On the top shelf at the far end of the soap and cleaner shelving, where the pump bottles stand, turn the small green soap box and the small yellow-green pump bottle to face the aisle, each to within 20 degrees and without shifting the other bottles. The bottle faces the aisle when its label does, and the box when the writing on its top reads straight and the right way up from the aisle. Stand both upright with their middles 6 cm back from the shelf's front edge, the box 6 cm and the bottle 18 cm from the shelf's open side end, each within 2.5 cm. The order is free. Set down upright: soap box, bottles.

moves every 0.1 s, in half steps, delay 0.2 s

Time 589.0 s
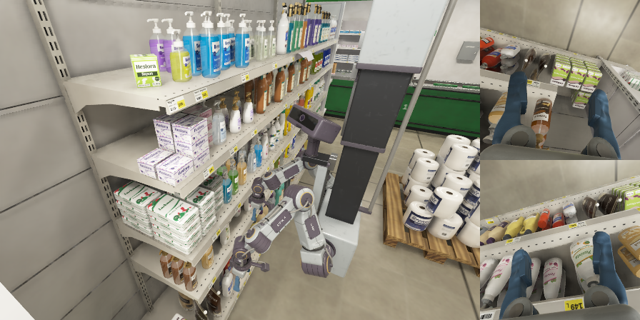C532 R523715466500600500452500412072e582643483 L501715379500600500452500412072e552635405

hold
R500498500 L500498500
R500490500e500490500 L500490500e500490500
R500478500e500478500 L500478500e500478500
R500464500e500462500 L500464500e500462500
R500452500e500452500 L500452500e500452500
R500440500e503444499 L500440500e503444499
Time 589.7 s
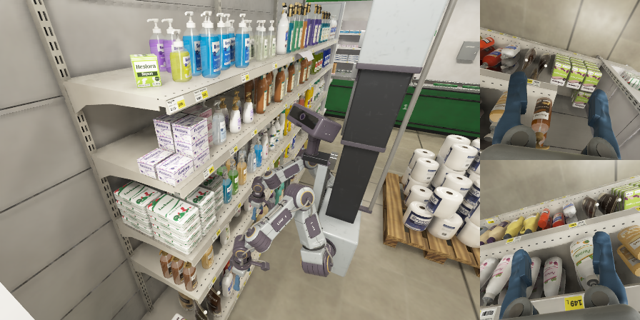C532 R523713466500600500452500412072e582640483 L501712379500600500452500412072e552632405

R500430500e503440497 L500432500e507440498
R500432500e503440497 L500434500e504440499
R500438500e501442498 L500438500e503442499
R500442500e500444500 L500442500e500444500
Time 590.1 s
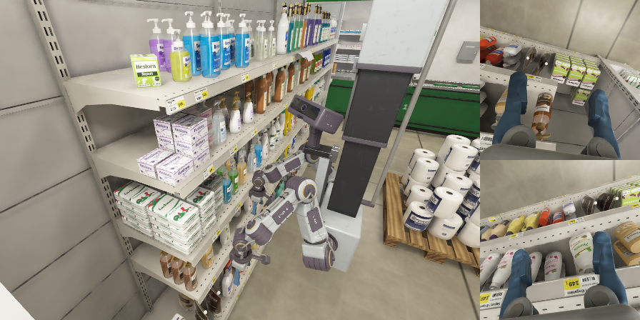C532 R523701466500600500452500412072e582631483 L501701379500600500452500412072e553623405

R500446500e498446499 L500444500e500444500
R500444500e500444500 L500444500e500444500
R500446500e498444499 L500446500e498444499
R500444500e500444500 L500444500e498444499
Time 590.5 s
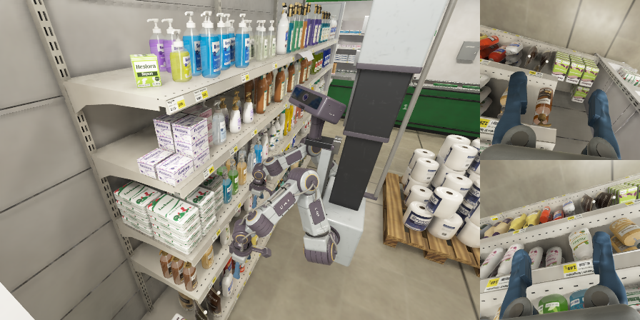C532 R523693466500600500452500412072e582622483 L501693379500600500452500412072e553614405

R500444500e500444500 L500442500e500444500
R500444500e500444500 L500444500e500444500
R500444500e500444500 L500444500e500444500
R500444500e500444500 L500444500e500444500
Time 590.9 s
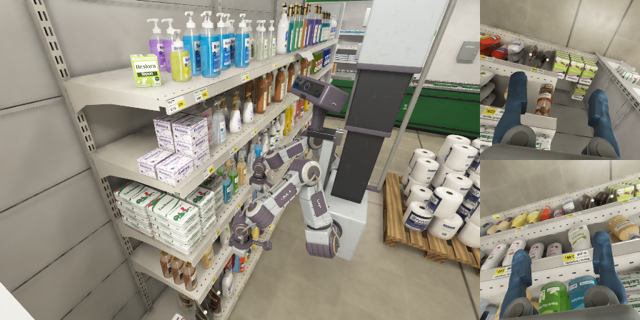C532 R523684466500600500452500412072e582613483 L501684379500600500452500412072e553605405

R500444500e500444500 L500444500e500444500
R500444500e500444500 L500444500e500444500
R500444500e500444500 L500444500e500444500
R500446500e500444500 L500446500e498444499
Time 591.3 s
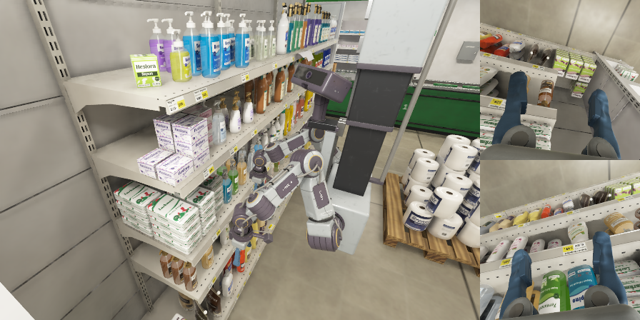C532 R523674466500600500452500412072e583605483 L501674379500600500452500412072e553596405

R500446500e498444499 L500446500e498444499
R500446500e498444499 L500446500e498444499
R500448500e497446501 L500448500e497444501
R500456500e495448502 L500456500e493446502
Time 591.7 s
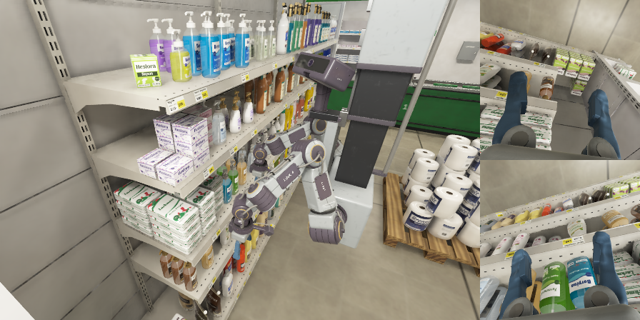C532 R523666466500600500452500412072e582596483 L501666379500600500452500412072e553588405

R500468500e495460502 L500468500e493460502
hold
R500492500
hold
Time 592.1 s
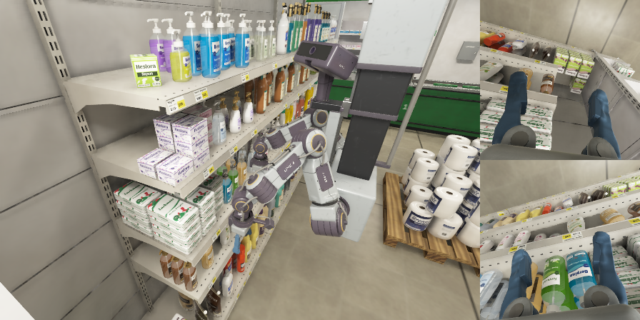C532 R523661466500600500452500412072e582589483 L501661379500600500452500412072e552580405

hold
E500502
E497518
E491548
E484583
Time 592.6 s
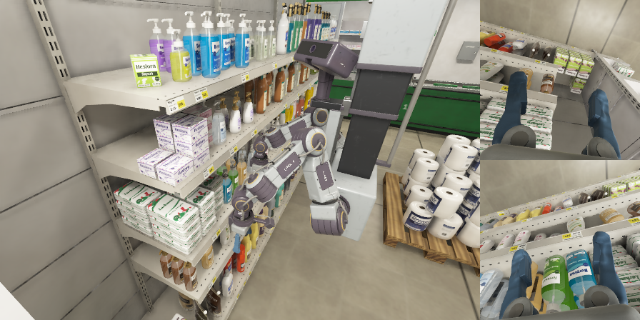C532 R523661466500600500452500412072e582589483 L501661379500600500452500412072e552580405

E479611
E476625
E477621
E481599
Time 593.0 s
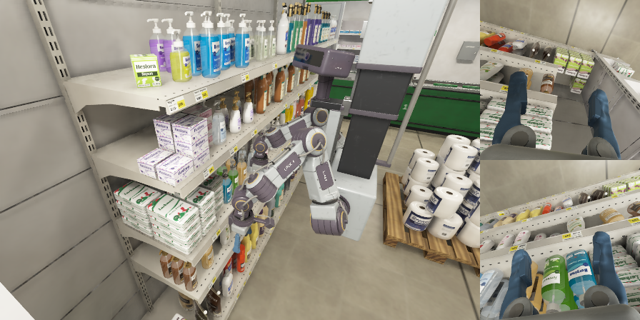C532 R523661466500600500452500412072e582588483 L501661379500600500452500412072e552580405

E488564
hold
hold
hold
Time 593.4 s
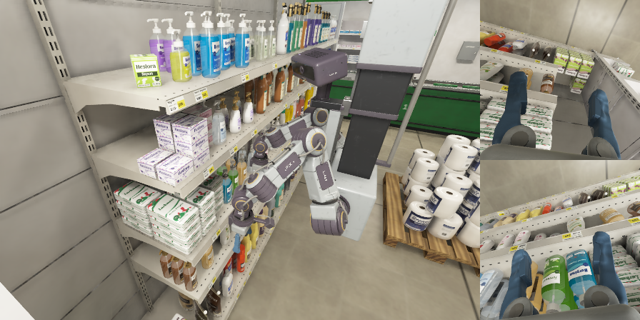C532 R523661466500600500452500412072e582588483 L501661379500600500452500412072e552580405

hold
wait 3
R500494500 L500494500
R500486500e500486500 L500486500e500486500
R500474500e500472500 L500474500e498472500
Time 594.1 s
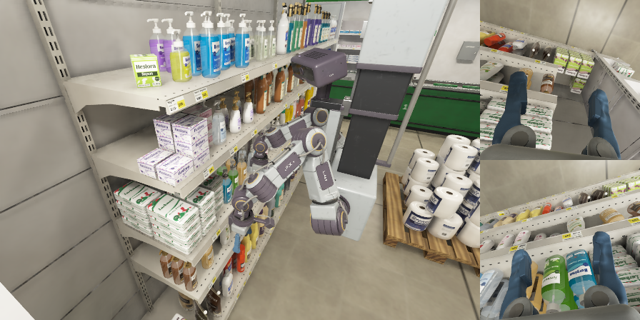C532 R523660466500600500452500412072e582588483 L501660379500600500452500412072e552580405

R500460500e498458500 L500460500e498458500
R500448500e500448500 L500448500e500450500
R500436500e502442498 L500436500e504444499
R500434500e502440498 L500434500e504442499
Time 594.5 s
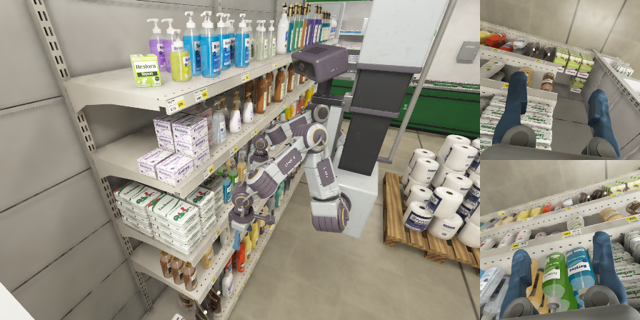C532 R523654466500600500452500412072e582583483 L501654379500600500452500412072e552575405

R500434500e502440498 L500434500e504440499
R500438500e500442498 L500438500e502442498
R500440500e500442498 L498440500e500442498
R500444500e500444500 L498444500e498444500
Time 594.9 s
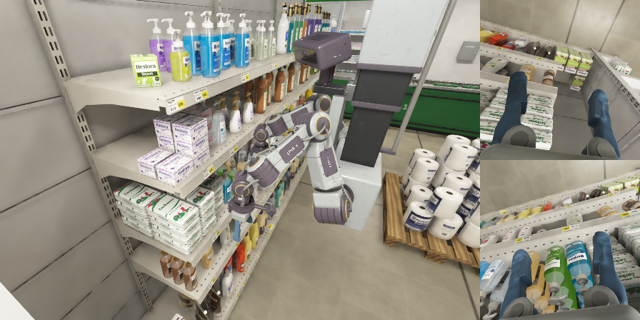C532 R523645466500600500452500412072e582574483 L502644379500600500452500412072e553565405

R500444500e500444500 L500444500e500444500
R500446500e500444500 L500446500e500444500
R500444500e500444500 L500444500e500444500
R500446500e500444500 L500446500e498444500
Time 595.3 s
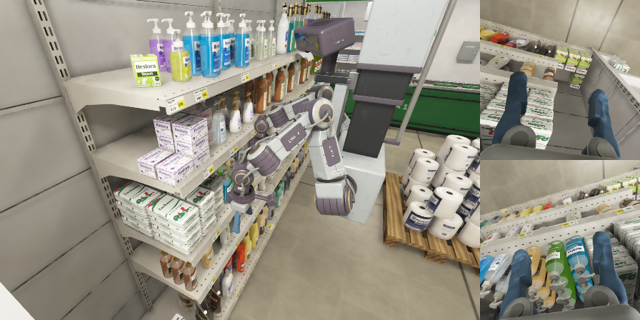C532 R523636466500600500452500412072e582565483 L501635379500600500452500412072e553557405

R500444500e500444500 L500444500e500444500
R500446500e498444500 L500446500e498444500
R500442500e500444500 L500442500e500442500
R500444500e500444500 L500442500e500442500
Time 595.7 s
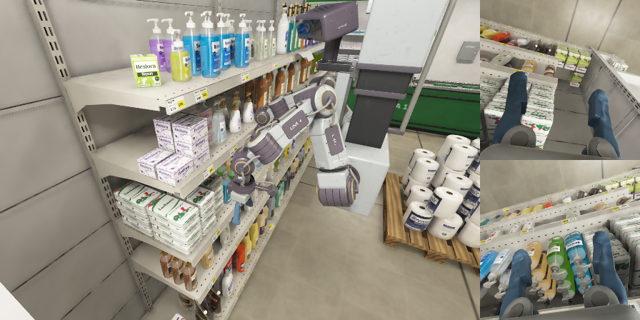C532 R523627466500600500452500412072e583556483 L501627379500600500452500412072e553548405

R500444500e500444500 L500444500e500444500
R500446500e500444500 L500444500e500444500
R500444500e500444500 L500444500e500444500
R500444500e500444500 L500446500e498444500
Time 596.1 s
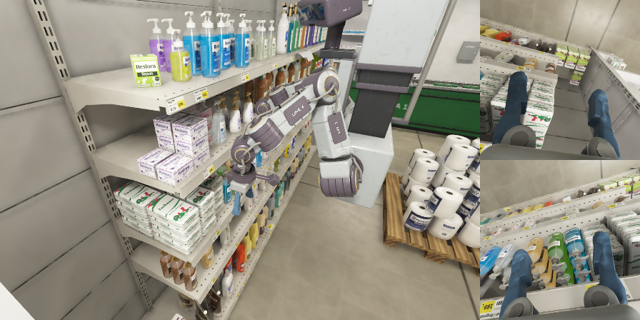C532 R523617466500600500452500412072e582547483 L501617379500600500452500412072e553539405

R500446500e498444500 L500446500e498444500
R500450500e498446502 L500452500e496446501
R500460500e495452503 L500460500e493450503
R500472500e495466503 L500472500e493464503
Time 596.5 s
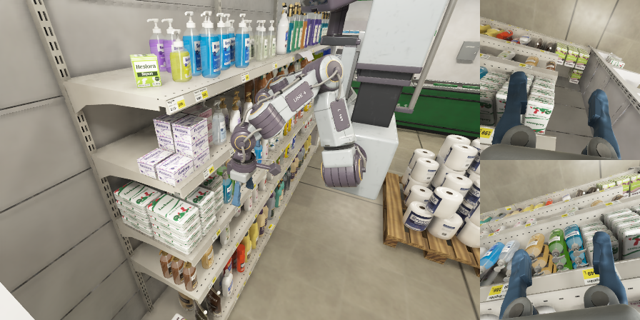C532 R523609466500600500452500412072e582538483 L501609379500600500452500412072e553530405

hold
R500494500
hold
hold
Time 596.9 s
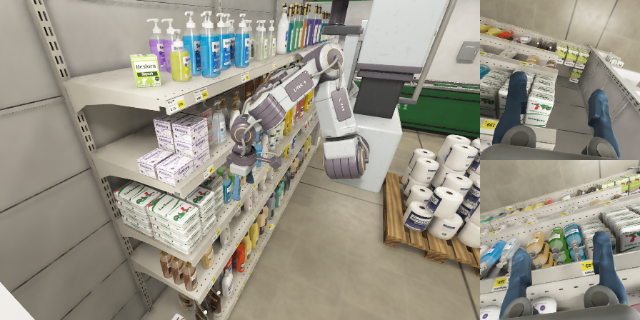C532 R523606466500600500452500412072e582534483 L501606379500600500452500412072e552525405

L488488500503490494500
L472476499508478489500
L445458499514460480500
L422444501520446471500
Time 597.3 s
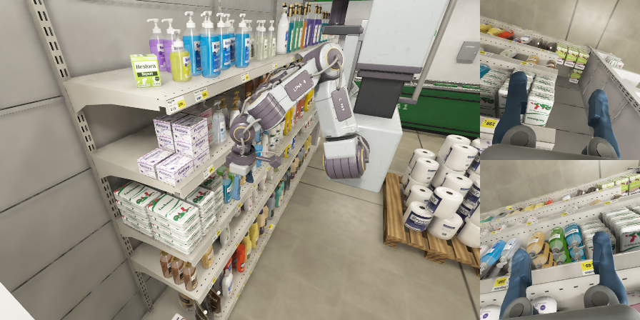C532 R523606466500600500452500412072e582534483 L500604379502600502456502410072e550525403

L407432504525434464500
L400424503530428461500
L405416498534426464500
L414412493539424467500
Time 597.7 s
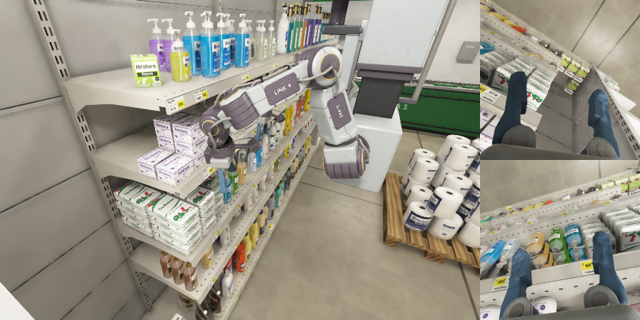C532 R523606466500600500452500412072e582534483 L485593380519596519493521402072e540526379

L427406488543422470500
L438402486547422470500
L446396483550422471500
L454390485554424474500
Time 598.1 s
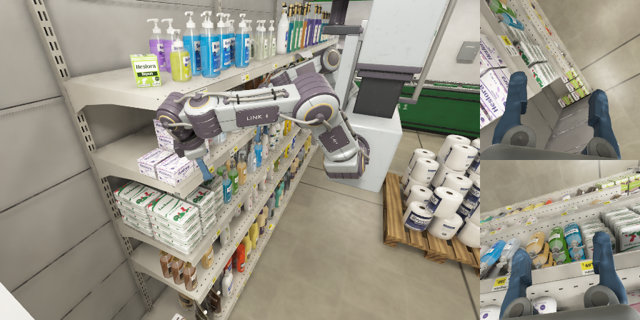C532 R523606466500600500452500412072e582534483 L473578378520586548537539416072e532538355

L459386490556426472500
L462382497556430472500
L462378509559432469500
L459376524559436467500
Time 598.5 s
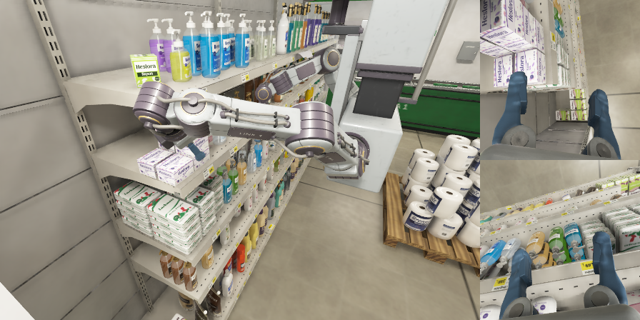C532 R523606466500600500452500412072e582534483 L466561377506565576571550451072e530546346

L454374546560438463500
L450374570561440459500
L445382593557444458500
L439394612555448458500
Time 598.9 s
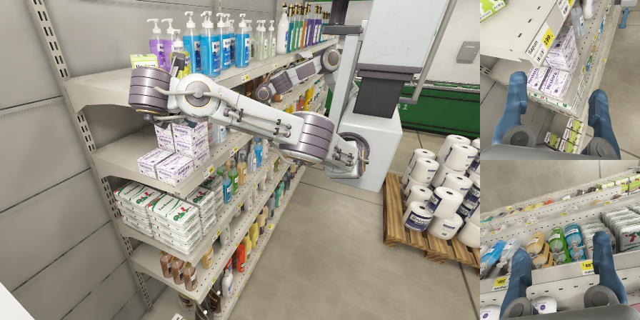C532 R523606466500600500452500412072e582534483 L460543383490542590589545489072e528548346

L432414627551452459500
L429434633548454463500
L427456624543456468500
L430472609538460473500
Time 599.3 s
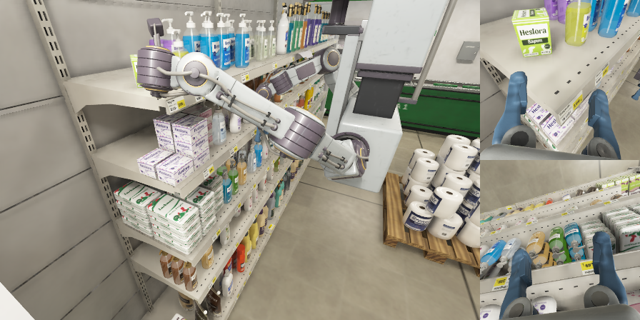C532 R523606466500600500452500412072e582534483 L450529401472520594595521523072e524548352

L439486584532466480500
L451496562525474487500
L470500539516484493500
hold
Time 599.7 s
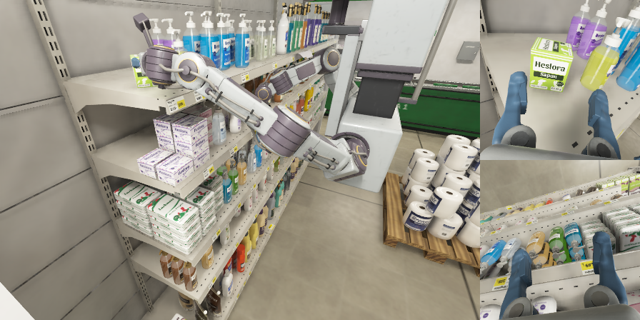C532 R523606466500600500452500412072e582534483 L439526416455507589590502545072e520550357

L494500509
hold
hold
hold
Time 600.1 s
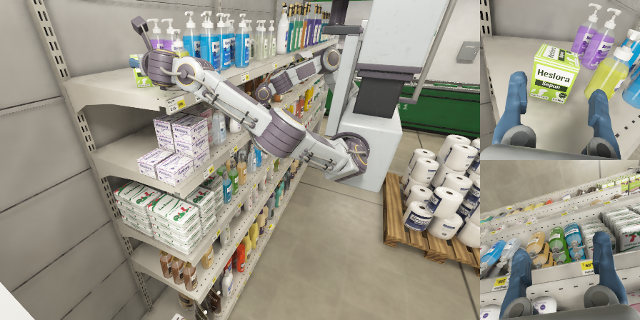C532 R523606466500600500452500412072e582534483 L438525418454505588589500547072e519551358

L491506513
L483510525
L474514540500502500500
L468514549
L467512553500502500500
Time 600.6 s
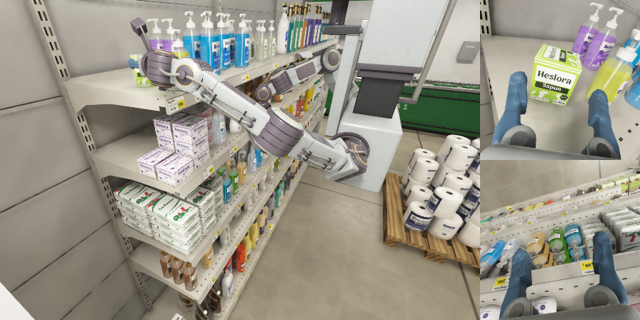C532 R523606466500600500452500412072e582534483 L435527422454506589589500546072e517551361

L472508550
L478506540
L484504531
hold
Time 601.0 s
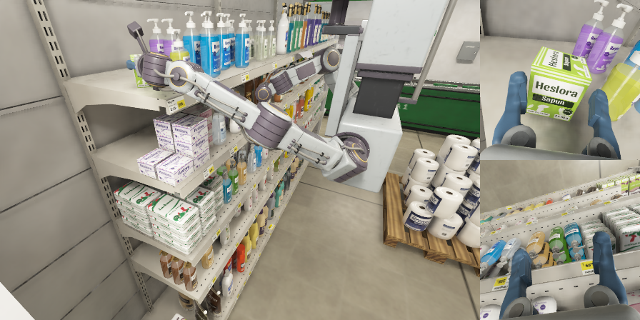C532 R523606466500600500452500412072e582534483 L431528428455506589589500545072e514552372

hold
hold
L500500502500500500480
hold
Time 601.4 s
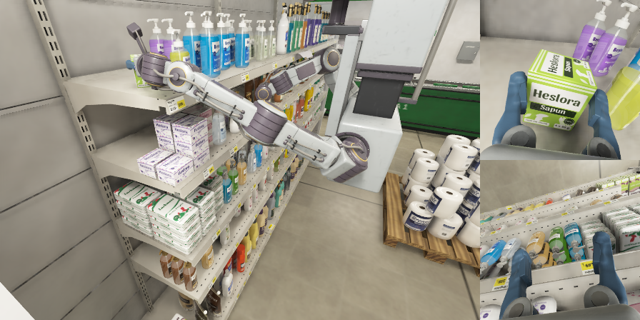C532 R523606466500600500452500412072e582534483 L430528431455505589589500545072e513552375

hold
hold
hold
hold
hold
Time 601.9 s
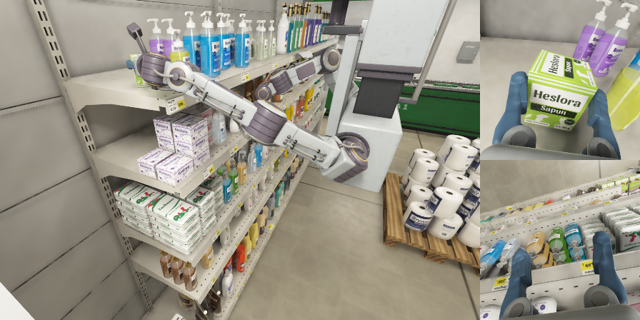C532 R523606466500600500452500412072e582534483 L430528431454505589589500546070e513552375

hold
L500498500
L500490500
L500482500
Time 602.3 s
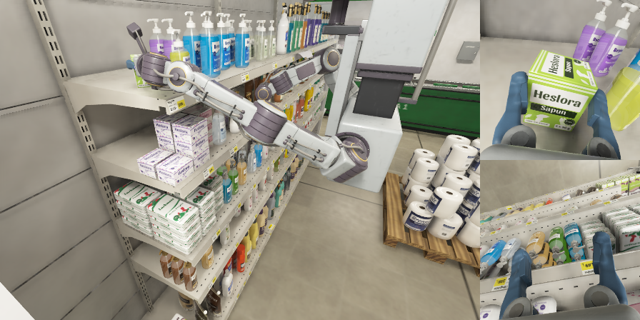C532 R523606466500600500452500412072e582534483 L430528431454505589589500546069e513552375

L500480500
hold
hold
hold
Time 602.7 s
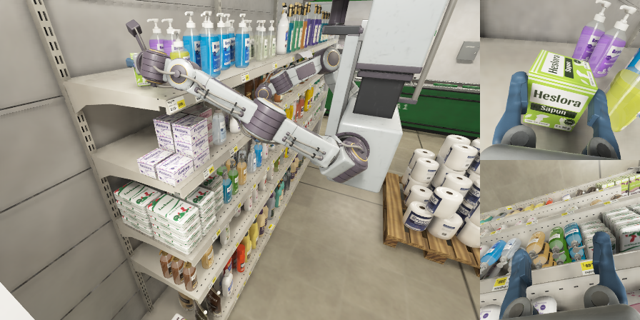C532 R523606466500600500452500412072e582534483 L430526431455506589589500545069e513552380

hold
L505496487502502500500
L512496470502506500500
L522496449502510500500
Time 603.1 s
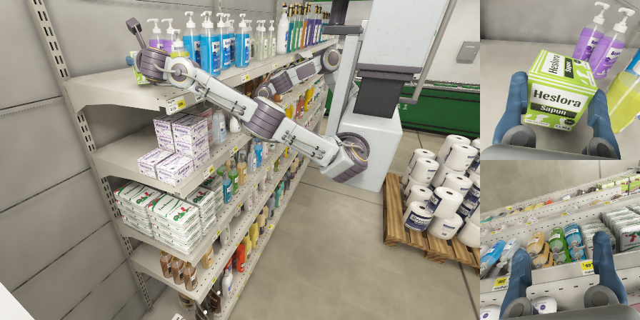C532 R523606466500600500452500412072e582534483 L430526431455506589589500545069e513552380

L529498434500514500500
L532502429500514500500
L531506435500514500500
L524506448502512500500
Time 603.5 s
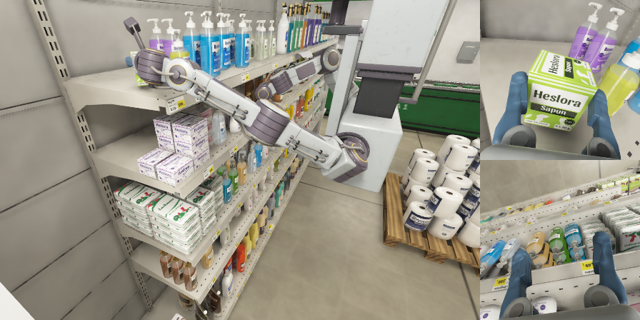C532 R523606466500600500452500412072e582534483 L434526422460506592592500540069e514551370

L520506461502510500500
L512508478
L506512489500502500510
L503510496
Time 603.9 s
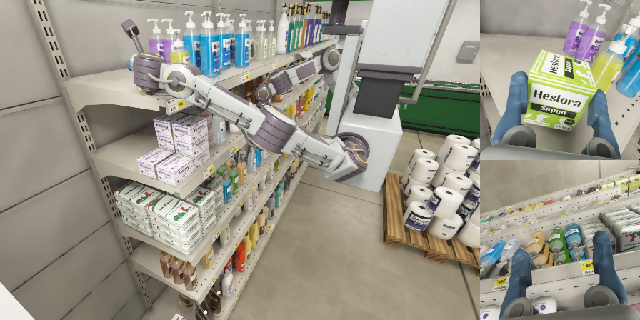C532 R523606466500600500452500412072e582534483 L438527414465505594594500535069e516552363

hold
hold
hold
hold
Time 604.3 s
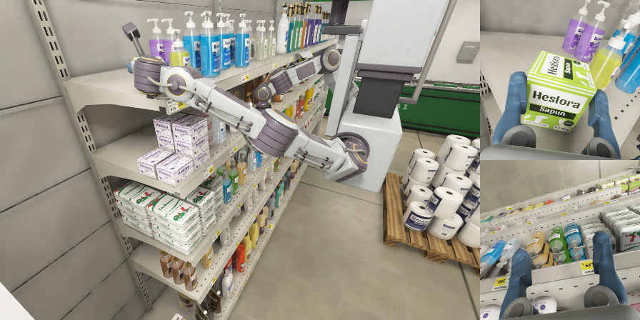C532 R523606466500600500452500412072e582534483 L438528414465505594594500535072e516553361

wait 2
L505500483500496500500
L512500470500490500500
L516500469498476500500
L518500481496458499500
L516502501496440497500
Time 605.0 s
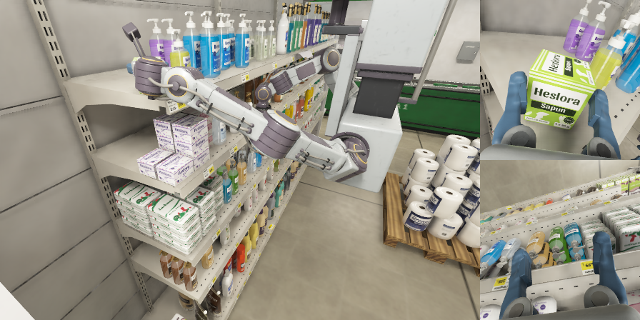C532 R523606466500600500452500412072e582534483 L439528411461505592592500539072e519553355

L515502515494424497500
L515504525494416497500e535474476
L517502528494410497500
L517500528494408497500
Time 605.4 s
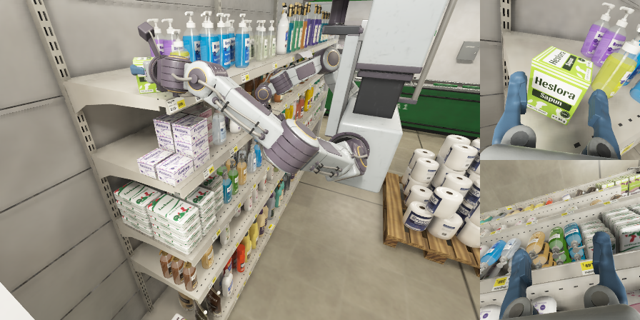C532 R523606466500600500452500412072e582534483 L441529412431508572572499570072e525553346

L517498528496408497500
L517498528496408497500
L519496528496408497500
L521496529498410498500
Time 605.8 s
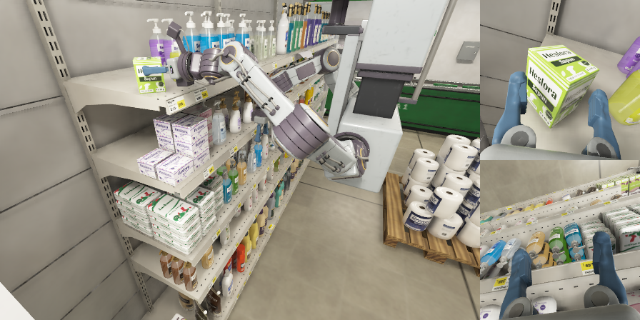C532 R523606466500600500452500412072e582534483 L443529417405512530531499595072e528541355

L523496529498414498500
L521498527500428498500
L520500522500444498500
hold
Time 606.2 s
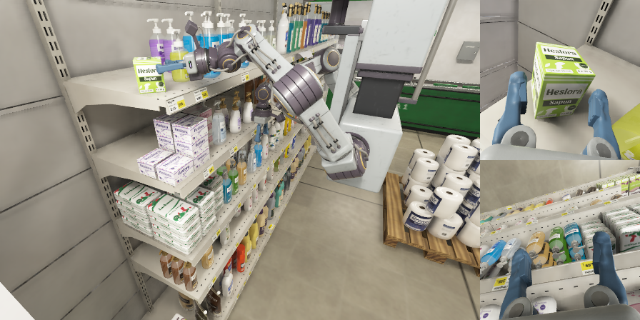C532 R523606466500600500452500412072e582534483 L446529420401513490490500600072e530532384

L508502510500482500500
L503502505500492500500
hold
hold
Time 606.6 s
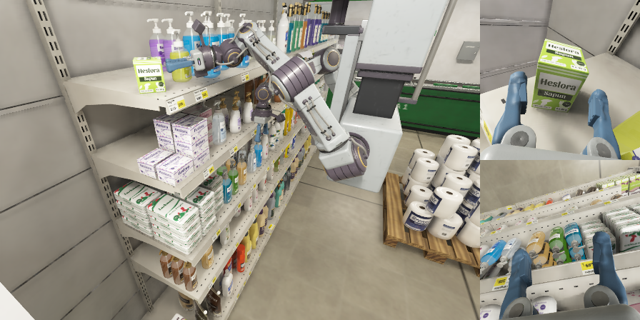C532 R523606466500600500452500412072e582534483 L448528422405514472472500596072e531533396

hold
L486500497
L473500493
L462500488
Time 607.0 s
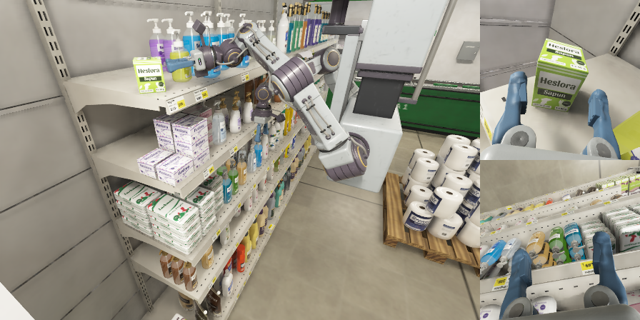C532 R523606466500600500452500412072e582534483 L448529422405514471471500596072e531533397

L458500486
L462500486
L469500490
L481500494
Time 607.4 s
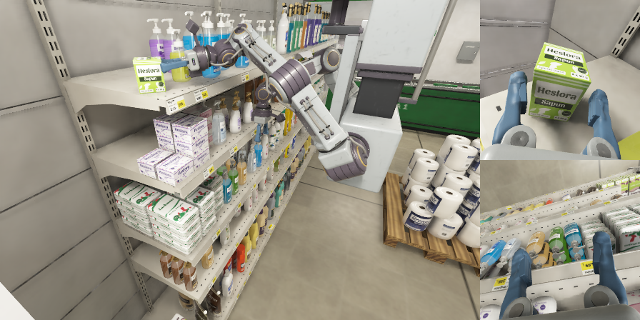C532 R523606466500600500452500412072e582534483 L441529420405514471470500596072e529535398

hold
hold
L498500500500500500480
hold
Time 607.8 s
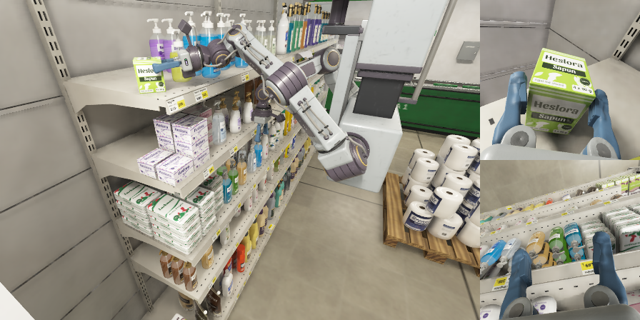C532 R523606466500600500452500412072e582534483 L439529419405514471471500596072e528536399

hold
hold
hold
hold
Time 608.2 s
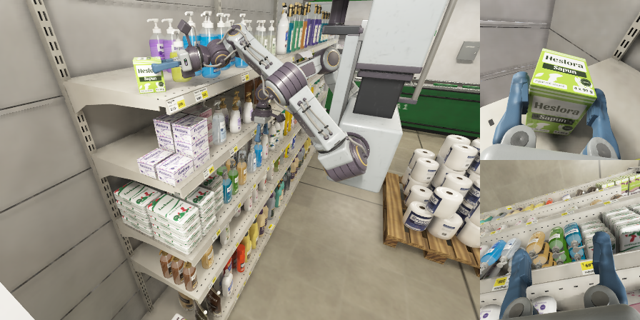C532 R523606466500600500452500412072e582534483 L439529419405514471471500596066e528536399

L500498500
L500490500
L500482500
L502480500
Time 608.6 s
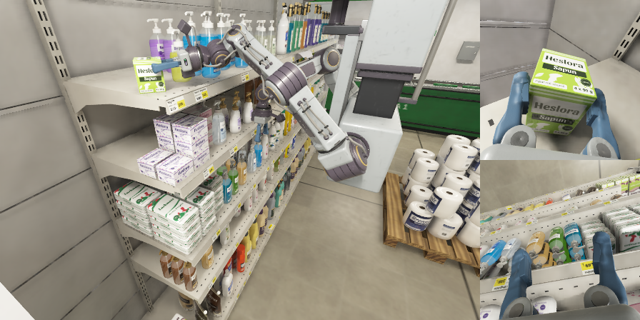C532 R523606466500600500452500412072e582534483 L439529419405514471471500596066e528536399

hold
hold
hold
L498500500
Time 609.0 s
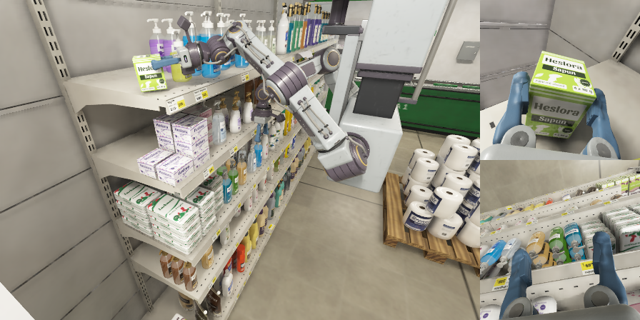C532 R523606466500600500452500412072e582534483 L439526420405514471471500596067e529536400

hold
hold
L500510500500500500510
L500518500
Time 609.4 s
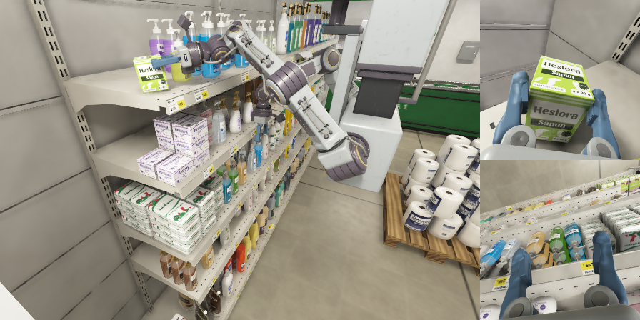C532 R523606466500600500452500412072e582534483 L439526419405514471471500596068e529536400

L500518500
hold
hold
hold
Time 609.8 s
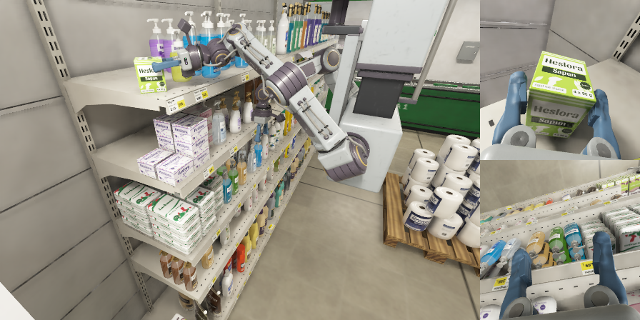C532 R523606466500600500452500412072e582534483 L439528420405514471471500596072e528536399

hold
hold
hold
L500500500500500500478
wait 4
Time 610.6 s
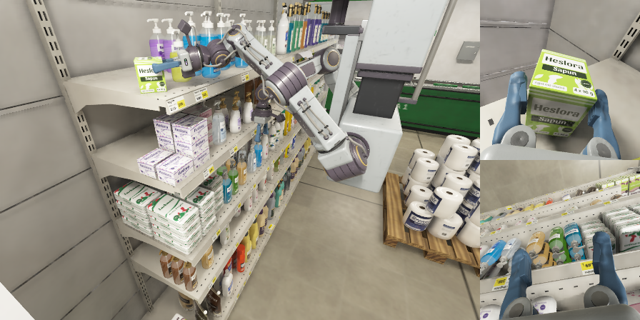C532 R523606466500600500452500412072e582534483 L439529420405514471471500596069e528536399

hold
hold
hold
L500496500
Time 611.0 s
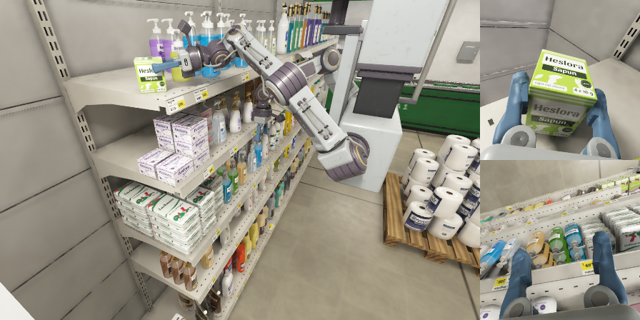C532 R523606466500600500452500412072e582534483 L439529420405514471471500596067e528536399

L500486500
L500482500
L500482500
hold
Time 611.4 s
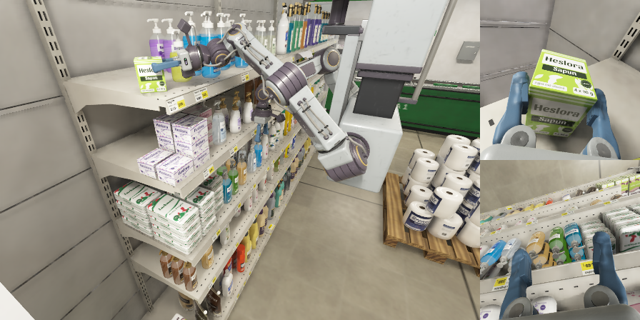C532 R523606466500600500452500412072e582534483 L439527419405514471471500596067e529536400

L500494500
hold
hold
L503496496500512500500
L508496491500528500500
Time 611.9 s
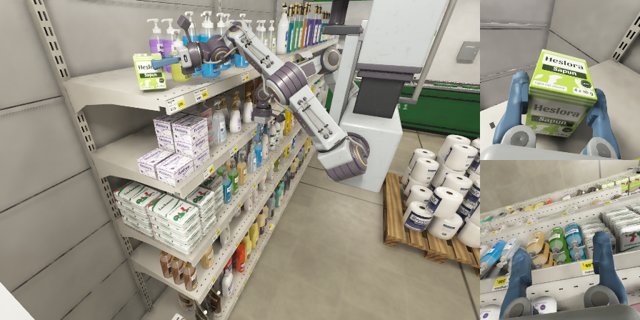C532 R523606466500600500452500412072e582534483 L439526419405514471471500596067e529536400

L516496483500548500500
L525498478500566500500
L531500476500578500500
L535502476502582500500
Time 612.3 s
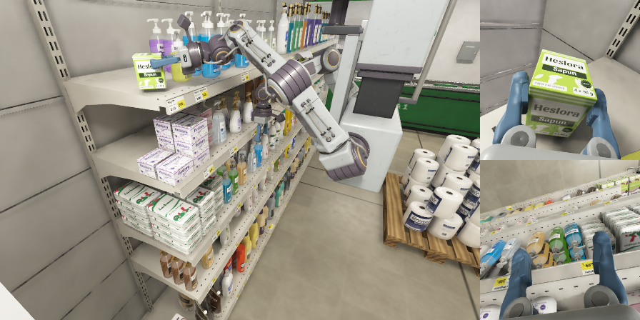C532 R523606466500600500452500412072e582534483 L440526418402514486486501599067e529533382

L535504478502580500500
L534504482502572502500e494576373
L527504485502556502500e489572410
L519504487502542502500e487560442
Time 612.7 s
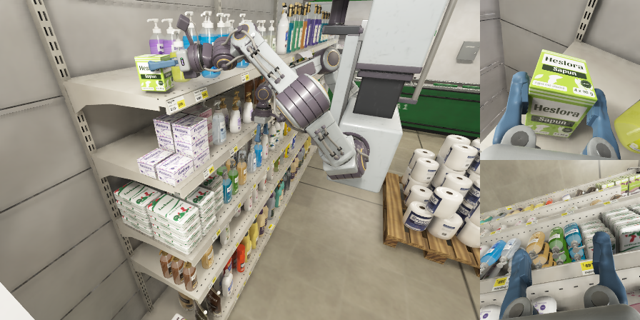C532 R523606466500600500452500412072e582534483 L446527414406515532532500595067e530541354

L510506492500526502500e490542466
L505510495500514502510
hold
hold
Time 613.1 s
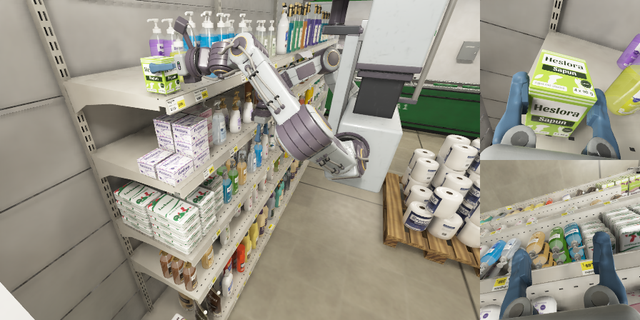C532 R523606466500600500452500412072e582534483 L448528412414514548549500587067e528548347

hold
hold
hold
L507486495
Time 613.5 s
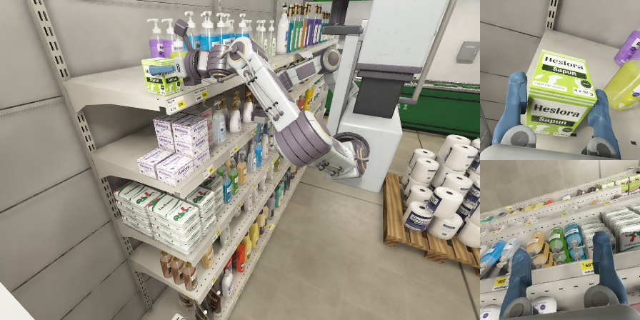C532 R523606466500600500452500412072e582534483 L448529412414514549549500587072e528549346

L516468491
L529446487e509480508
L534436490500500498496e511474514
L533442507498502498500e508470524
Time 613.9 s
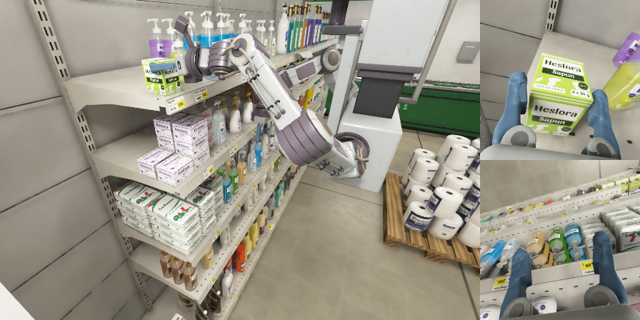C532 R523606466500600500452500412072e582534483 L451523411414514549549500587072e529548346

L531456529497502495489
L526474564495506493500
L522486594494506491487
L522496618494508489500
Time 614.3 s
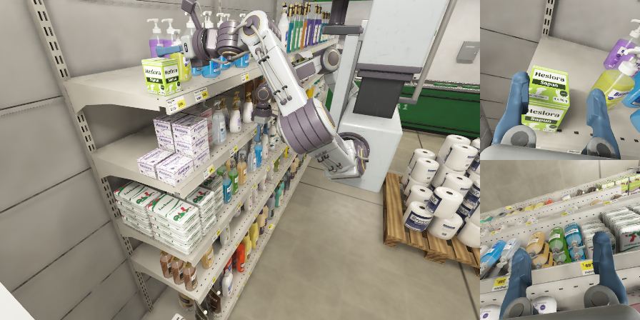C532 R523606466500600500452500412072e582534483 L455517414415516550551500586061e530543351

L522498629494510489492
L521500624494510489500
L519500612494508491496
L516502587495506493500
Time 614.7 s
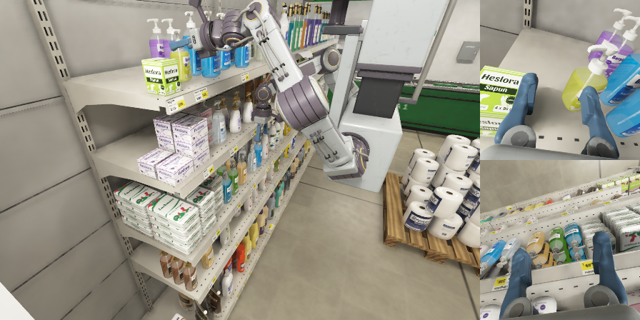C532 R523606466500600500452500412072e582534483 L458516433419523553555500584048e530535365

L510502563495504495500
L507500538
hold
L501500506500502500500
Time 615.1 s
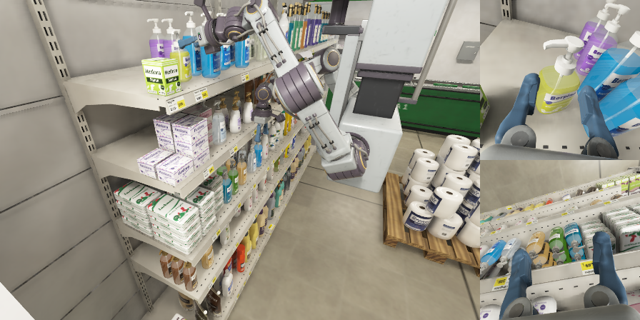C532 R523606466500600500452500412072e582534483 L460516445421528555557500582046e530532376

L500500502
hold
hold
L482502511500502500500
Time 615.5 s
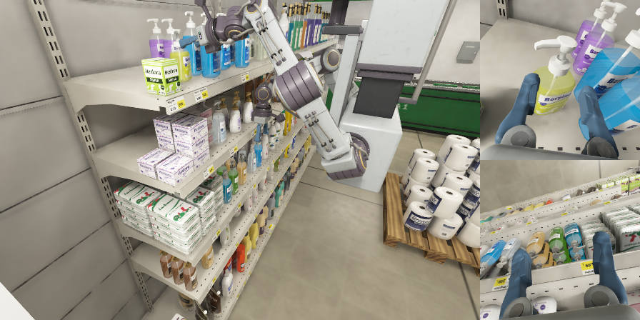C532 R523606466500600500452500412072e582534483 L460516446422528555558500582046e530532376

L463506521500504500500
L447506532500506500500
L442506538
L448504535
L460502529
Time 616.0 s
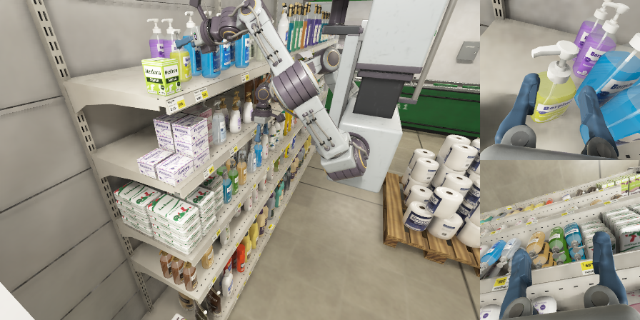C532 R523606466500600500452500412072e582534483 L455517450423528557560500580046e529533383

L476500518
hold
hold
L498498502500500500470
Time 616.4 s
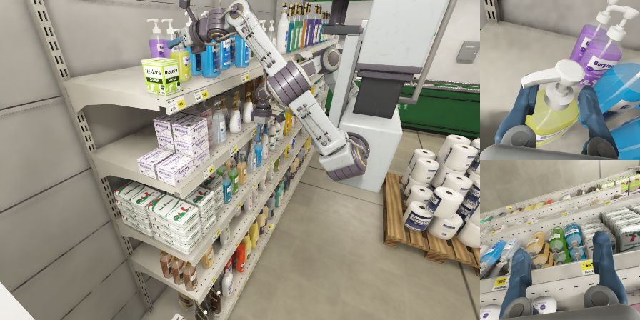C532 R523606466500600500452500412072e582534483 L449517454423528558560500580046e528534391

hold
hold
hold
hold
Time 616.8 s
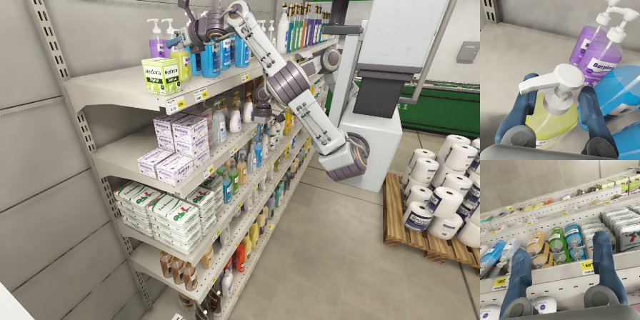C532 R523606466500600500452500412072e582534483 L448517454423528558560500580044e528534392

hold
hold
hold
hold
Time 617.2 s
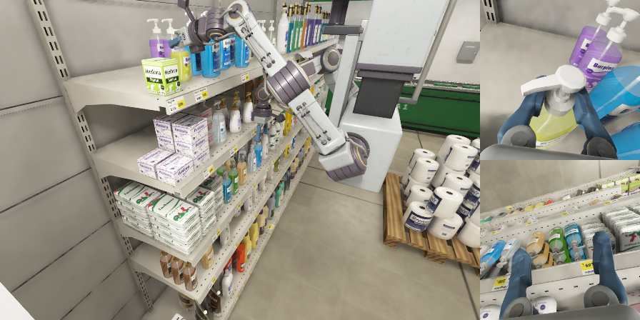C532 R523606466500600500452500412072e582534483 L448517454423528558560500580023e528534392

hold
L500500500500500500490
L500494500
L500488500
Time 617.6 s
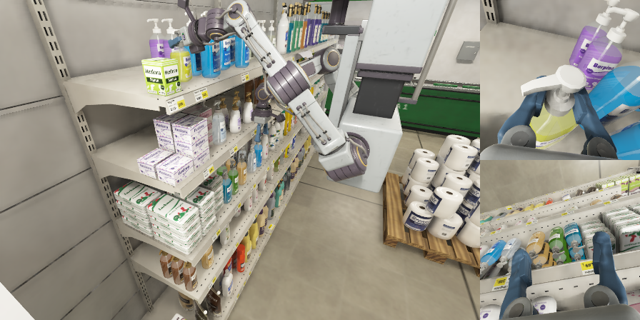C532 R523606466500600500452500412072e582534483 L448517454423528558560500580023e528534392

hold
L500490500
L500494498
hold
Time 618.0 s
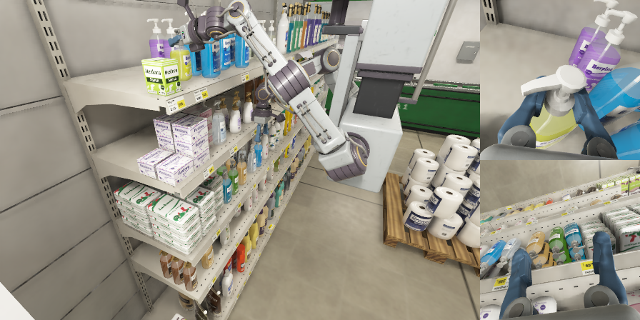C532 R523606466500600500452500412072e582534483 L448516454423528558560500580023e529534395

hold
hold
L500498500
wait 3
L513498486500514500500
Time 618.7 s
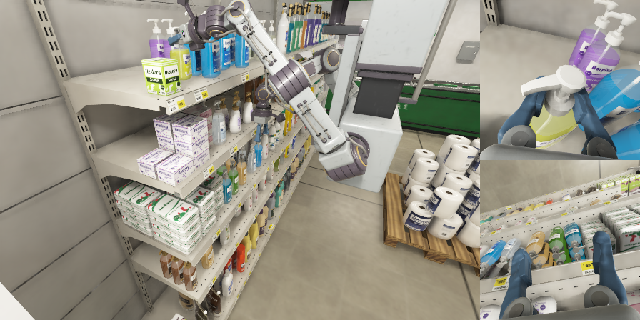C532 R523606466500600500452500412072e582534483 L448516454423528558560500580023e529534395

L526498472500528500500
L542498453500544500500
L552500445500552500500
L549500448502548502500
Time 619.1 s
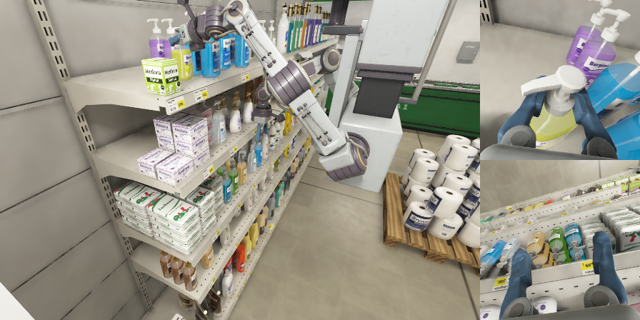C532 R523606466500600500452500412072e582534483 L452516450433528568571500570023e528534386

L541502459502540502500
L525506474
L513510486500514500519
hold
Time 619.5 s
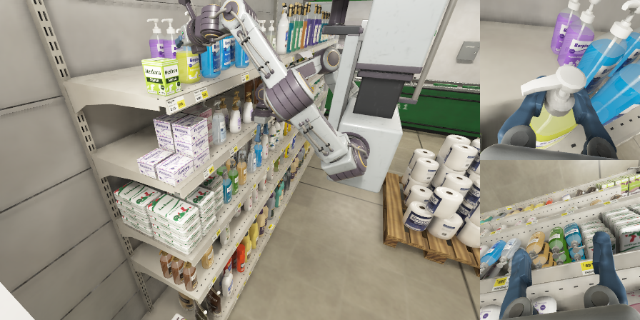C532 R523606466500600500452500412072e582534483 L458516444447527580584500555023e525537372

L502506498
hold
hold
hold
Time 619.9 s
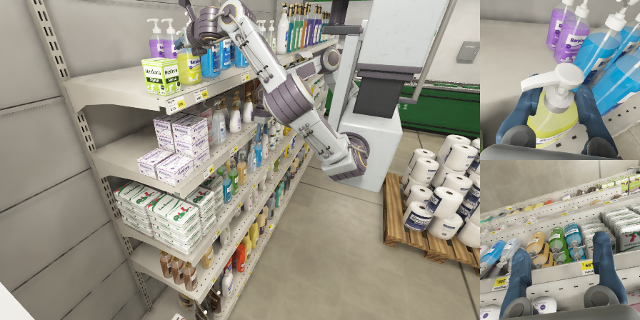C532 R523606466500600500452500412072e582534483 L459517443448527581584500554042e525538371

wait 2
L511500488500500500504
L525498474500498500511
L546496454500496500500
L565494437500494500519
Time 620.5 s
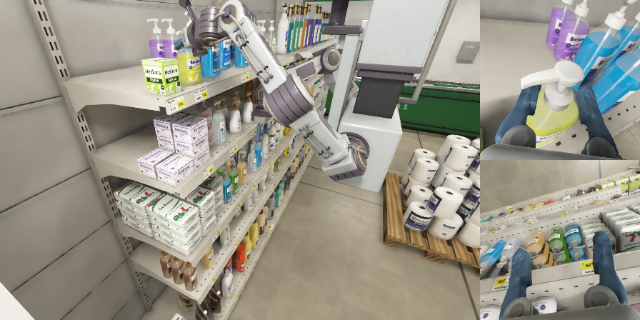C532 R523606466500600500452500412072e582534483 L460517442448527581584500554043e525538368

L579492422
L586490415498494500512
L586492417498494500500
L578494424498494500506
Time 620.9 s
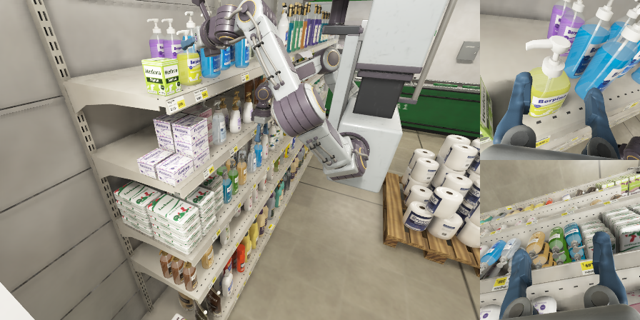C532 R523606466500600500452500412072e582534483 L473516429445527579582500557069e529541355

L563496439
L546496454498498498500
L528498473
hold
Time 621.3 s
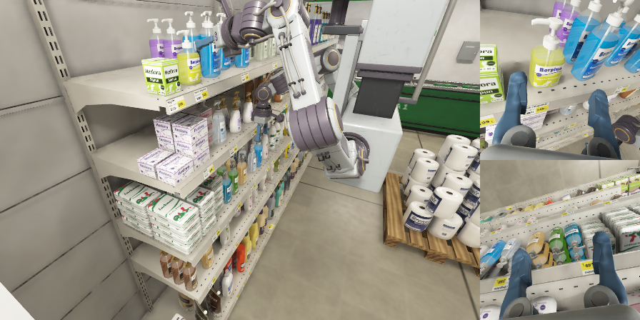C532 R523606466500600500452500412072e582534483 L482515420443527578581500559072e533543346

hold
hold
hold
hold
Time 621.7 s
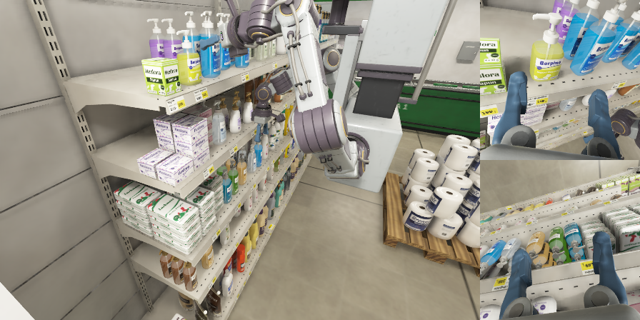C532 R523606466500600500452500412072e582534483 L484515419444528578581500559072e534543346

hold
hold
hold
hold
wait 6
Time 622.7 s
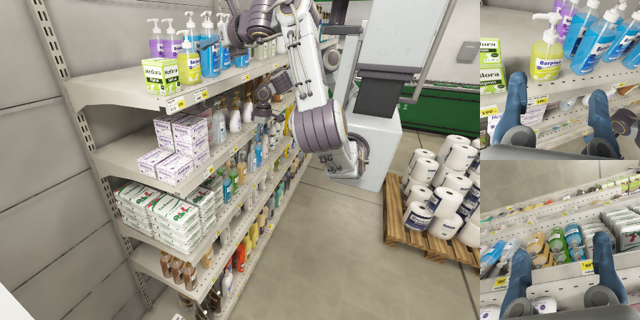C532 R523606466500600500452500412072e582534483 L484515419444528578581500559072e534543346

hold
hold
hold
hold
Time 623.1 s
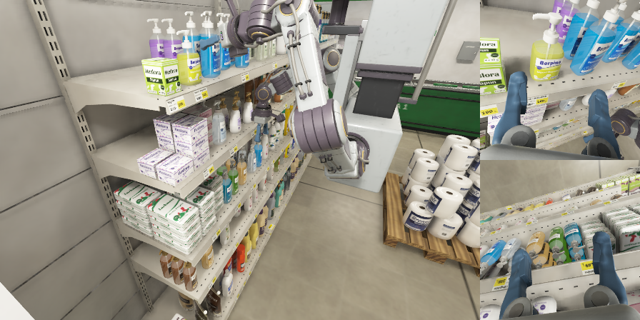C532 R523606466500600500452500412072e582534483 L484515419444528578581500559072e534543346

done
